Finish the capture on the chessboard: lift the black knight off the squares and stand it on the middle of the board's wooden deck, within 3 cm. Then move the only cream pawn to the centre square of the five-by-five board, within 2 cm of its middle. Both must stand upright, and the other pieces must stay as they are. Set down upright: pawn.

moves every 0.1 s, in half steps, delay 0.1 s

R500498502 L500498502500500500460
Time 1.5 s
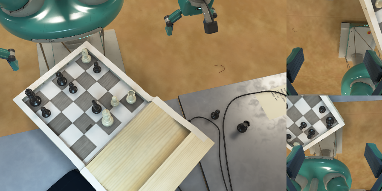C565 R418653335500600500403500475096e384610397 L537659375500600500403500475096e511608441

L480506495496494497460
L452522483493486495460
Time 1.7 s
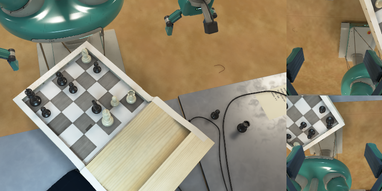C565 R418653335500600500403500475096e384610397 L537660375500600500403500475093e511608441

L427532475489482492460
L413540471487480492464
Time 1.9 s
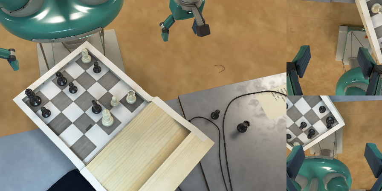C565 R418653335500600500403500475096e384610397 L530663372503600497405501469071e510607443

L410542469487480494500
L410542469487480494500
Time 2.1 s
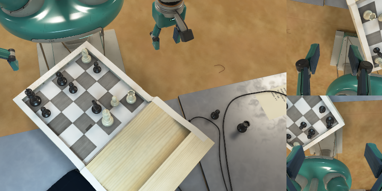C565 R418653335500600500403500475096e384610397 L521668369506600492408503462043e507605444

L410542469487480492500
L408542468487480494500
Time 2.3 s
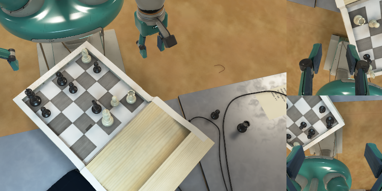C565 R418653335500600500403500475096e384610397 L511672365510599488411503455042e504604444

L408542468487480494500
L410542469487480494500
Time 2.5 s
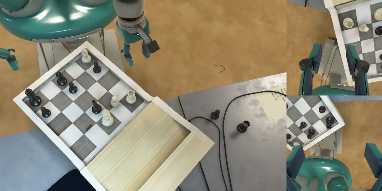C565 R418653335500600500403500475096e384610397 L504676363513598486414504450042e501604441

L410544469487480494500
L410544469487480494500
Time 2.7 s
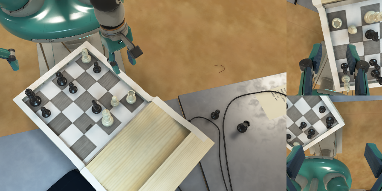C565 R418653335500600500403500475096e384610397 L491682358517597481419503442042e497604437

L409544471489480492500
L409542471487480492500
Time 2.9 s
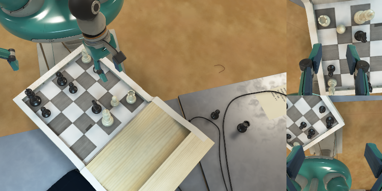C565 R418653335500600500403500475096e384610397 L484686355521596479422503437042e492605432

L416538470487480494500
L425534473487480494500
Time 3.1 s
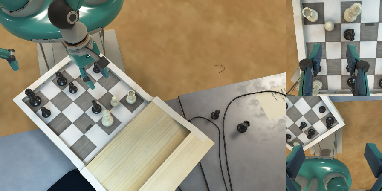C565 R418653335500600500403500475096e384610397 L472692351527593476429502430042e485608426

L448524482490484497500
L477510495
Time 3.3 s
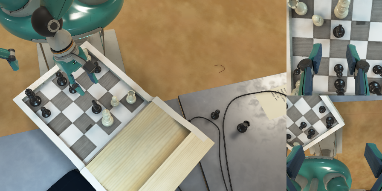C565 R418653335500600500403500475096e384610397 L464696348531592475434501425042e479610421

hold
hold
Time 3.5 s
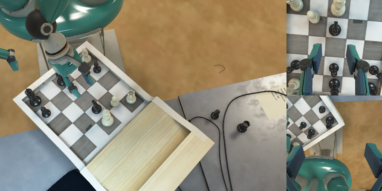C565 R418653335500600500403500475096e384610397 L463697348531591474436500424042e476611419

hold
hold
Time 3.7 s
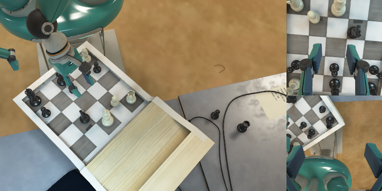C565 R418653335500600500403500475096e384610397 L463697348531592474435500424042e477611419

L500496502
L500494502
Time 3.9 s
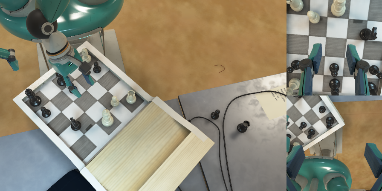C565 R418653335500600500403500475096e384610397 L463697348531592474435500424042e477611420

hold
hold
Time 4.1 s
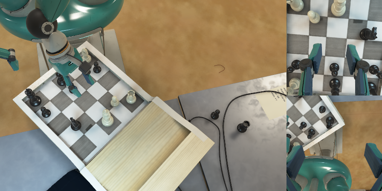C565 R418653335500600500403500475096e384610397 L463696348531592474435500424042e477611420

R496496501 L498498498
R476496500 L484498484498502498500
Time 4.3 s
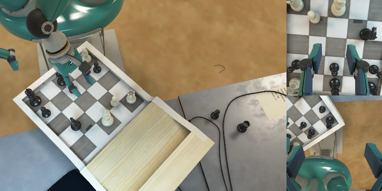C565 R418653335500600500403500475096e384610397 L463696348531592474435500424042e477611420

R452498499 L466500467500506498500
R434498496 L450502452500508500500
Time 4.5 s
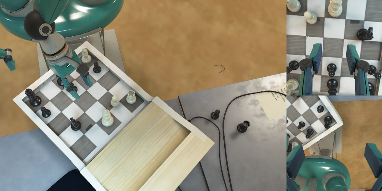C565 R415653335500600500403500475096e382610397 L461696346531591473434500425042e476612419

R426496497 L447502448500508500500
R434496498 L452502453500508500500
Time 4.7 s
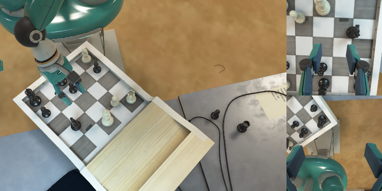C565 R409653335500600500403500475096e378609398 L457697341530591473433500426042e472615415

R445496500 L459502460498506500500
R470498500 L477500476498504500500
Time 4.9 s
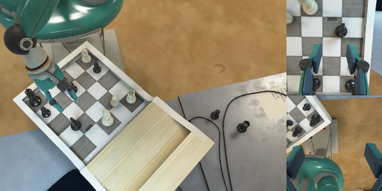C565 R400653334500600500403500475096e374608400 L450697335530591472430501428042e467619411

R490498501
hold
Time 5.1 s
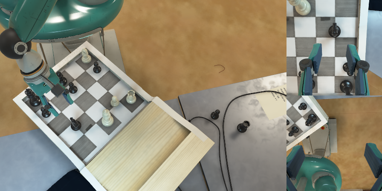C565 R397653334500600500403500475096e372608400 L448698333530591472430501429042e465622409

hold
hold
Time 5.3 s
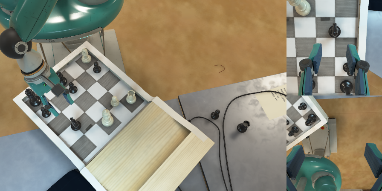C565 R397653334500600500403500475096e372608400 L449698333529591471429500429042e465621409

hold
R500494502
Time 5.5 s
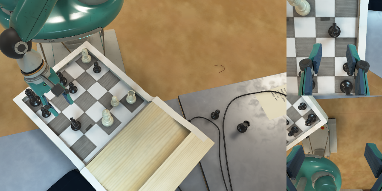C565 R397653334500600500403500475096e372608400 L449698333529591471429500429042e465621409

R500494502
hold
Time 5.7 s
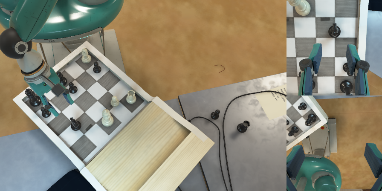C565 R397652334500600500403500475096e372608400 L449698333529591471429500429042e465621409

hold
L514520488
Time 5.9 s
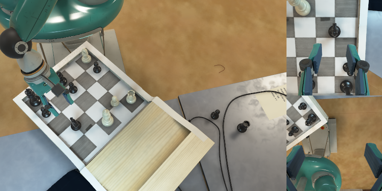C565 R397652334500600500403500475096e372608400 L449698333529591471429500429042e465621409

L526542473
L531558468
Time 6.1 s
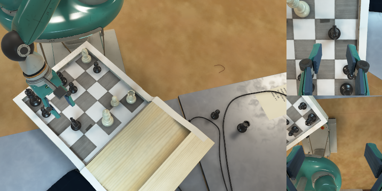C565 R397652335500600500403500475096e372608400 L451701331529591471430500429042e465622408

L526560472
L519548483
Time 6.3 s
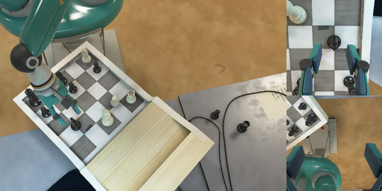C565 R398652334500600500403500475096e372608400 L453706328529591472430501429042e466626405

R500496502 L511528492
L505510497
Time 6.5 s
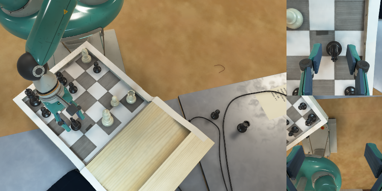C565 R397652334500600500403500475096e372608400 L455712326529591472430501429042e467630402

L502502500
hold
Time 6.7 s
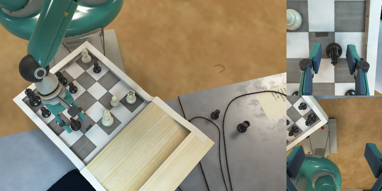C565 R397652334500600500403500475096e372608400 L456714325529591471429500429042e467631401

L500496502500500500460
L500496502500500500460
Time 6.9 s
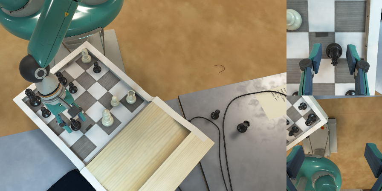C565 R398652334500600500403500475096e372608400 L456714325529591471429500429042e468631401

L500496502500500500460
L500498502500500500460
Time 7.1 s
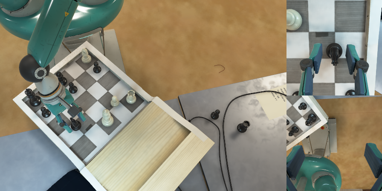C565 R397652334500600500403500475096e372608400 L456714326529591471429500429037e468631401

hold
hold
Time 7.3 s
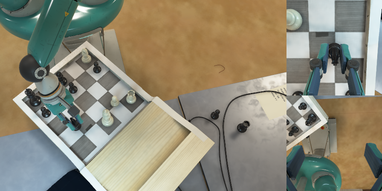C565 R398652334500600500403500475096e372608400 L456714326529591471429500429013e468631401

hold
L500496500
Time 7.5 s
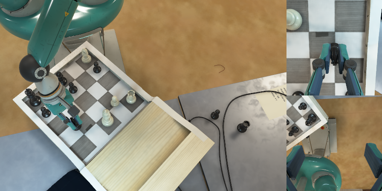C565 R397652334500600500403500475096e372608400 L456714326529591471429500429012e468631401

hold
hold
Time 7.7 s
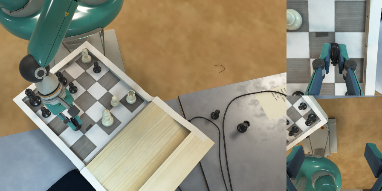C565 R398652334500600500403500475096e372608400 L456714325529591471429500429012e468631401

hold
L502472500
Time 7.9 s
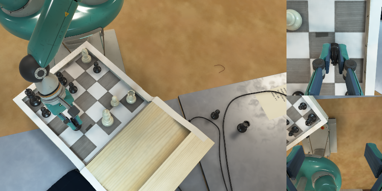C565 R397652334500600500403500475096e372608400 L456714325529591472429500429012e468631401

L506446499
L517430494
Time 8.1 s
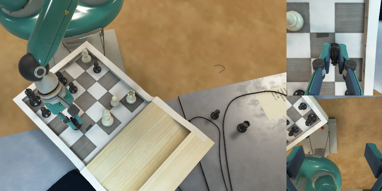C565 R397652334500600500403500475096e372608400 L456712325529591472429501429012e468630402

L527436492
L521458493
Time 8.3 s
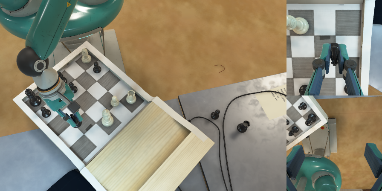C565 R397652334500600500403500475096e372608400 L459703324529591471429500429012e469627403

L508484497
hold
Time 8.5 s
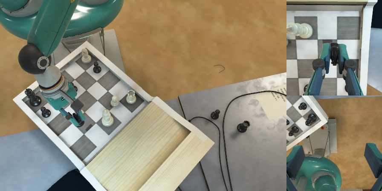C565 R398652334500600500403500475096e372608400 L461700324529591472429500429012e470626404

hold
L532498488500508500500
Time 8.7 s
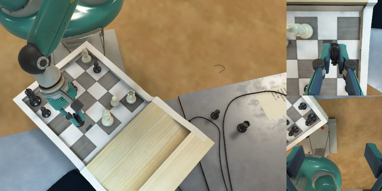C565 R397652334500600500403500475096e372608400 L461700324529591472429501429012e470626404

L565498473500516500500
L588498464500518502500
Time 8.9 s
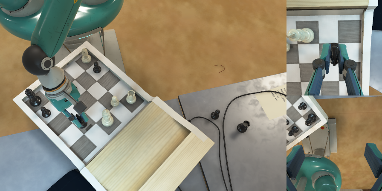C565 R397652334500600500403500475096e372608400 L463700323529591471428501431012e472626404

L594498463498518502500
L596496463498518500500
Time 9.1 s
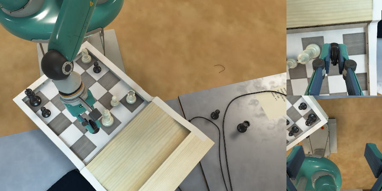C565 R398652334500600500403500475096e372608400 L475700318525592469422500437012e477627403

L598496464500518498500
L599500462500516500500
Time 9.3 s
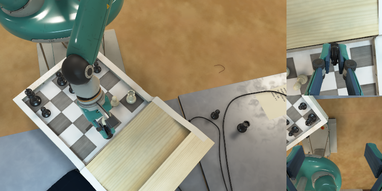C565 R397652334500600500403500475096e372608400 L485700314523591467418500443012e483629403

L594506463500514500500
L579518469
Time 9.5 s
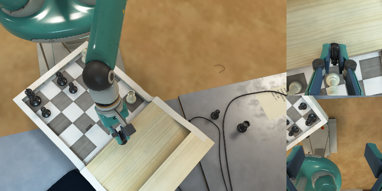C565 R398652334500600500403500475096e372608400 L496700310521592466415500447012e488633401

L560528478498504498500
L532528488
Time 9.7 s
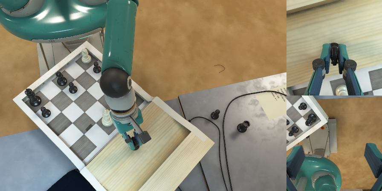C565 R398652334500600500403500475096e372608400 L503702307520592466414500449012e492638398

L510520497498500500500
L500510502
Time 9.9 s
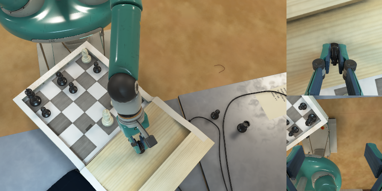C565 R398652334500600500403500475096e372608400 L507706306521591465413500450012e493641397

hold
hold
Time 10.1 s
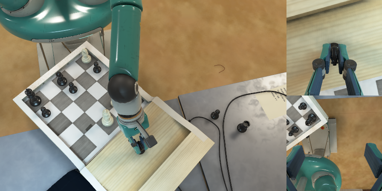C565 R397652334500600500403500475096e372608400 L507707306521591464414500450012e494641397

L500500502502500500530
hold
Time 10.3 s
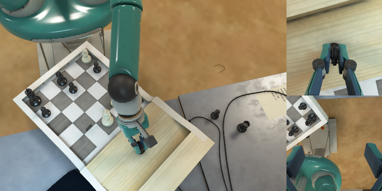C565 R397652334500600500403500475096e372608400 L507707306520591464414500450012e494641397

hold
hold
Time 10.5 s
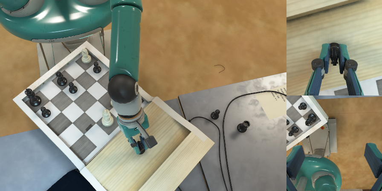C565 R397652334500600500403500475096e372608400 L507707306520591465414500450018e493641397

hold
hold
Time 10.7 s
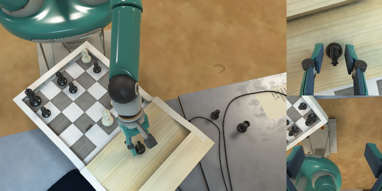C565 R398652334500600500403500475096e372608400 L507707306520592465414500450042e494642397

hold
hold
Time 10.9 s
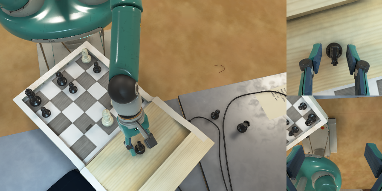C565 R398652334500600500403500475096e372608400 L507707306520592465414500450042e493642397

L495462507
L489430517500498500500
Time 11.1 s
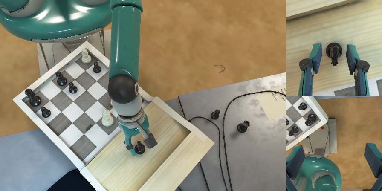C565 R398652334500600500403500475096e372608400 L507707306520592465414500450042e493642397

L479428535503488505500
L470446554508478511500
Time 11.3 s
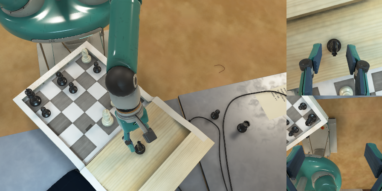C565 R398652334500600500403500475096e372608400 L505698308521592466414500448042e493638399

L466462566512472514500
L461474571514468514500
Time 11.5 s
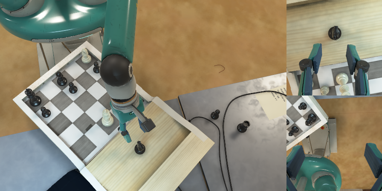C565 R397652334500600500403500475096e372608400 L502693314519594471420498441042e492632402

L459482573514468516500
L459486573514468516500
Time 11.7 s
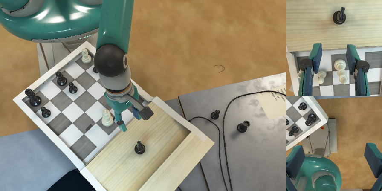C565 R398652334500600500403500475096e372608400 L498691322517596477427497431042e492627405

L461490573514468516500
L459492573514468514500
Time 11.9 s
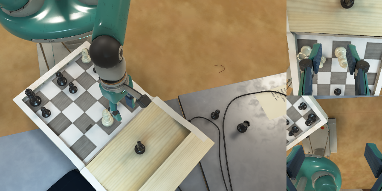C565 R398652334500600500403500475096e372608400 L493690329514598484436496423042e492623409

L459498575514468514500
L461506571514468516500
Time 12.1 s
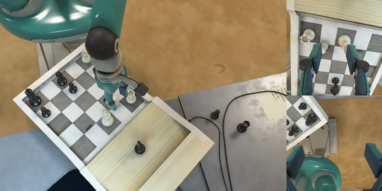C565 R398652334500600500403500475096e372608400 L489690337510599490446497416042e492620413

L472522553514470516500
L481532532512472514500
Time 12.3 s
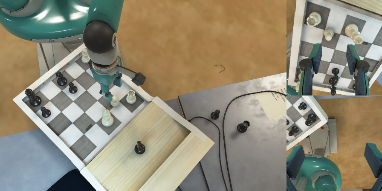C565 R397652334500600500403500475096e372608400 L486690343507600494453498412042e492616416

L490524515509482509500
L497508506503492505500
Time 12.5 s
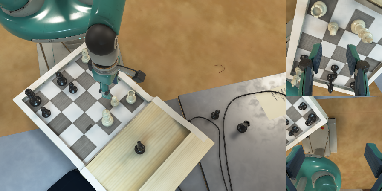C565 R398652334500600500403500475096e372608400 L483695347501600499465500406042e493617416

hold
hold
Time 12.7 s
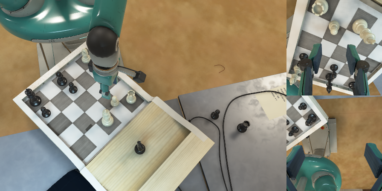C565 R398652334500600500403500475096e372608400 L483695347500600500466500406042e493617416

L508526497
L517554494
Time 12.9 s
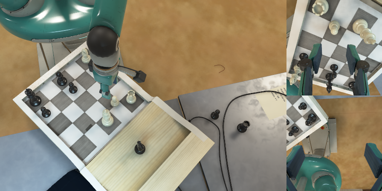C565 R397652334500600500403500475096e372608400 L484696347500600500466500406042e493617416

L515572496
L508570499
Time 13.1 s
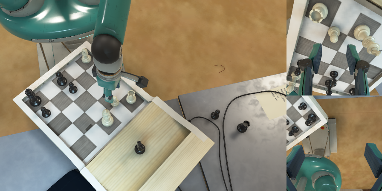C565 R398652334500600500403500475096e372608400 L486703346500600500466500406042e494619414

L504554501
L502532502
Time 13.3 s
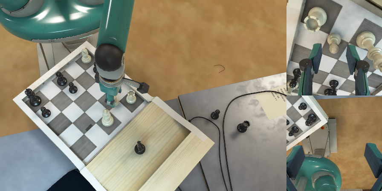C565 R397652334500600500403500475096e372608400 L486711346500600500466500406042e495622411

L500512502
hold
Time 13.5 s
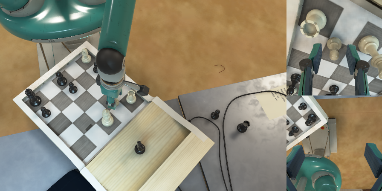C565 R398652334500600500403500475096e372608400 L486714346500600500466500406042e496623410

hold
L500498500500500500460
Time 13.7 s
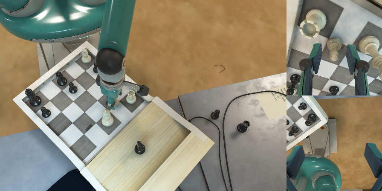C565 R397652334500600500403500475096e372608400 L486714346500600500466500406042e496624410

L500498500500500500460
L500498502500500500460
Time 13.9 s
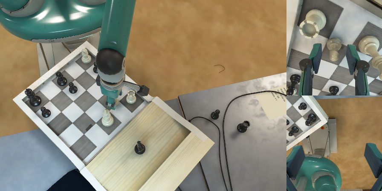C565 R398652334500600500403500475096e372608400 L486714346500600500466500406041e496624410

L500496502500500500462
hold
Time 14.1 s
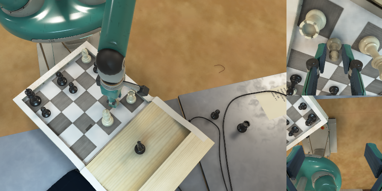C565 R397652334500600500403500475096e372608400 L486714346500600500466500406020e496624410

hold
hold
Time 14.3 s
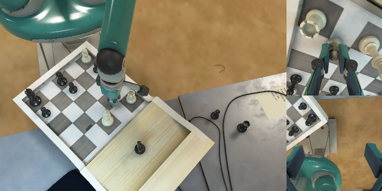C565 R398652334500600500403500475096e372608400 L486714346500600500466500406014e496624410

hold
L496482501
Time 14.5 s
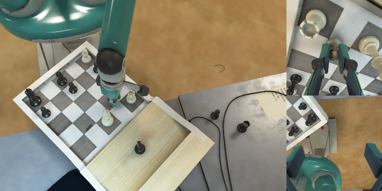C565 R398652334500600500403500475096e372608400 L486714346500600500466500406014e496624410

L492466501
L480460501
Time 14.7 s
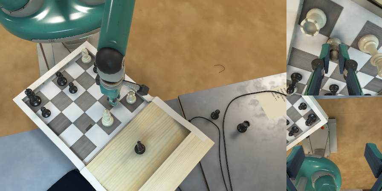C565 R398652334500600500403500475096e372608400 L486712346500600500466500406014e495623410

L469466504
L477480503
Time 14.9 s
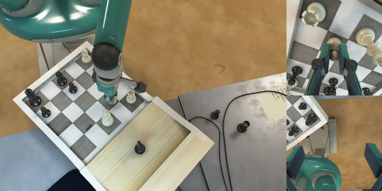C565 R398652334500600500403500475096e372608400 L483708346500600500466500406014e494622411

hold
hold
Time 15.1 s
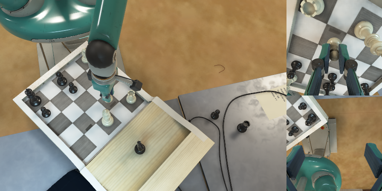C565 R397652334500600500403500475096e372608400 L481706346500600500466500406014e493621412

hold
L471496502
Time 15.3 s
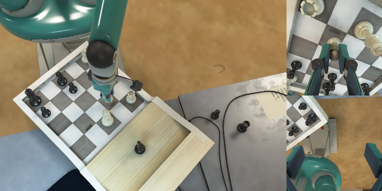C565 R398652334500600500403500475096e372608400 L482707346500600500466500406014e493621412

L441498504
L422504507
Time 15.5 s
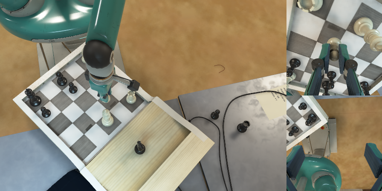C565 R398652334500600500403500475096e372608400 L478706346500600500466500406014e492621412

L420512507
L439522503
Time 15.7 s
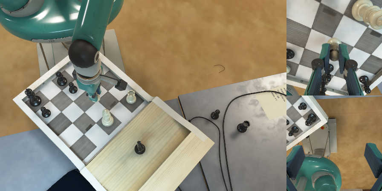C565 R397652334500600500403500475096e372608400 L469707347500600500466500406014e488620411

L461530502
L482526501
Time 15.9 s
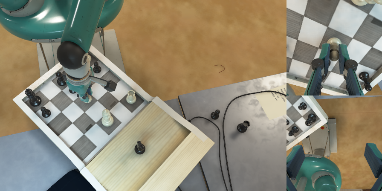C565 R397652334500600500403500475096e372608400 L463710347500600500466500406014e484621409

L494518501
hold
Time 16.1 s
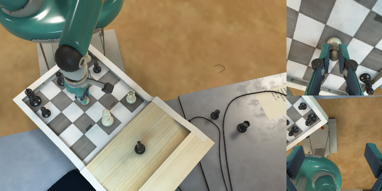C565 R398652334500600500403500475096e372608400 L462713347500600500466500406014e483622408

L502500502
hold
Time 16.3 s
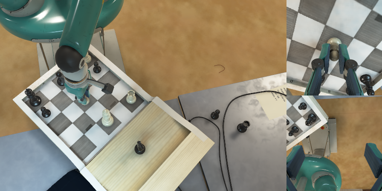C565 R397652334500600500403500475096e372608400 L462714347500600500466500406014e483623408

hold
L500500500500500500528
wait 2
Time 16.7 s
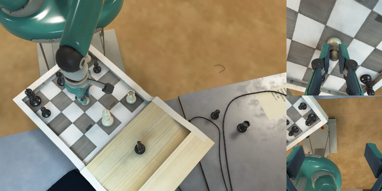C565 R397652334500600500403500475096e372608400 L462714347500600500466500406014e483623408

hold
L500496502
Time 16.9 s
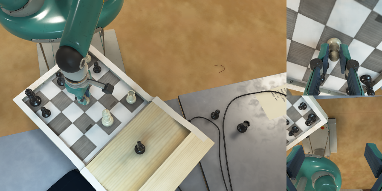C565 R397652334500600500403500475096e372608400 L462714347500600500466500406023e483623408

hold
hold
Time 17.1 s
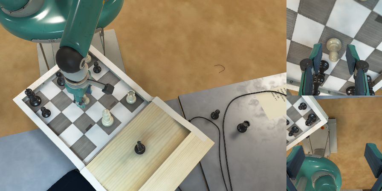C565 R397652334500600500403500475096e372608400 L462714347500600500466500406042e483623408

hold
L500484500
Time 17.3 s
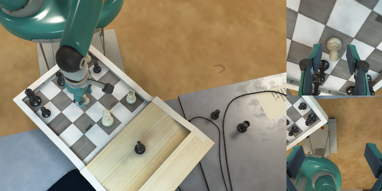C565 R397652334500600500403500475096e372608400 L462714347500600500466500406042e483623408

L500462500
L500434502
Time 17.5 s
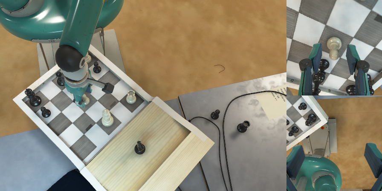C565 R398652334500600500403500475096e372608400 L462712347500600500466500406042e483622408

L499412504
L501402510
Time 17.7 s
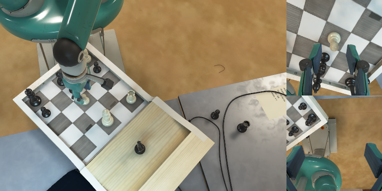C565 R398652334500600500403500475096e372608400 L462705347500600500466500406042e483620410

L501402518
L502410527
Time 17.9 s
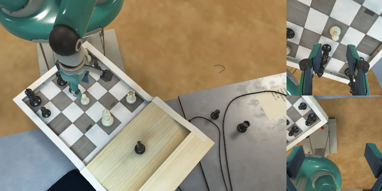C565 R397652334500600500403500475096e372608400 L462694348500600500466500406042e483617414

L503426537
L503448533
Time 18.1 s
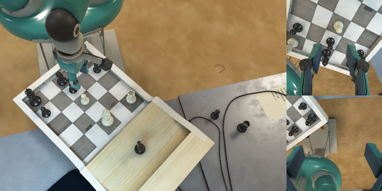C565 R397652334500600500403500475096e372608400 L462685352500600500466500406042e483613418

L502476516
hold
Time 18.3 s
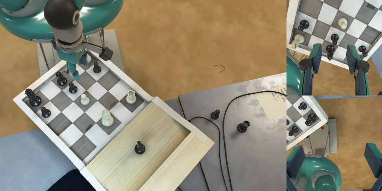C565 R397652334500600500403500475096e372608400 L462680355500600500466500406042e484610422

L500500500
hold
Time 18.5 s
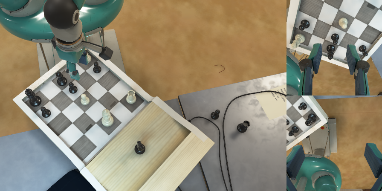C565 R397652334500600500403500475096e372608400 L462681355500600500466500406042e484610422

hold
hold
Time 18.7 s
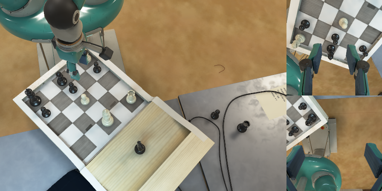C565 R398652334500600500403500475096e372608400 L462681355500600500466500406042e484610422

hold
hold
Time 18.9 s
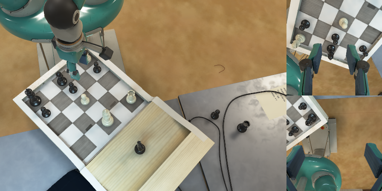C565 R397652334500600500403500475096e372608400 L462681355500600500466500406042e484610422

hold
hold
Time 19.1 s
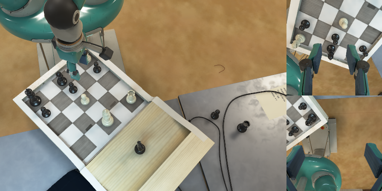C565 R397652334500600500403500475096e372608400 L462681355500600500466500406042e484610422

hold
hold
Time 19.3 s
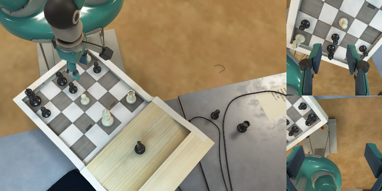C565 R397652334500600500403500475096e372608400 L462681355500600500466500406042e484610422

hold
hold
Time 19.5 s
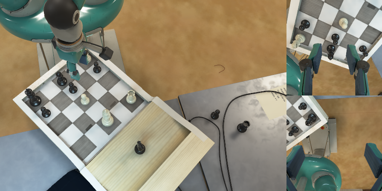C565 R397652334500600500403500475096e372608400 L462681355500600500466500406042e484610422

done
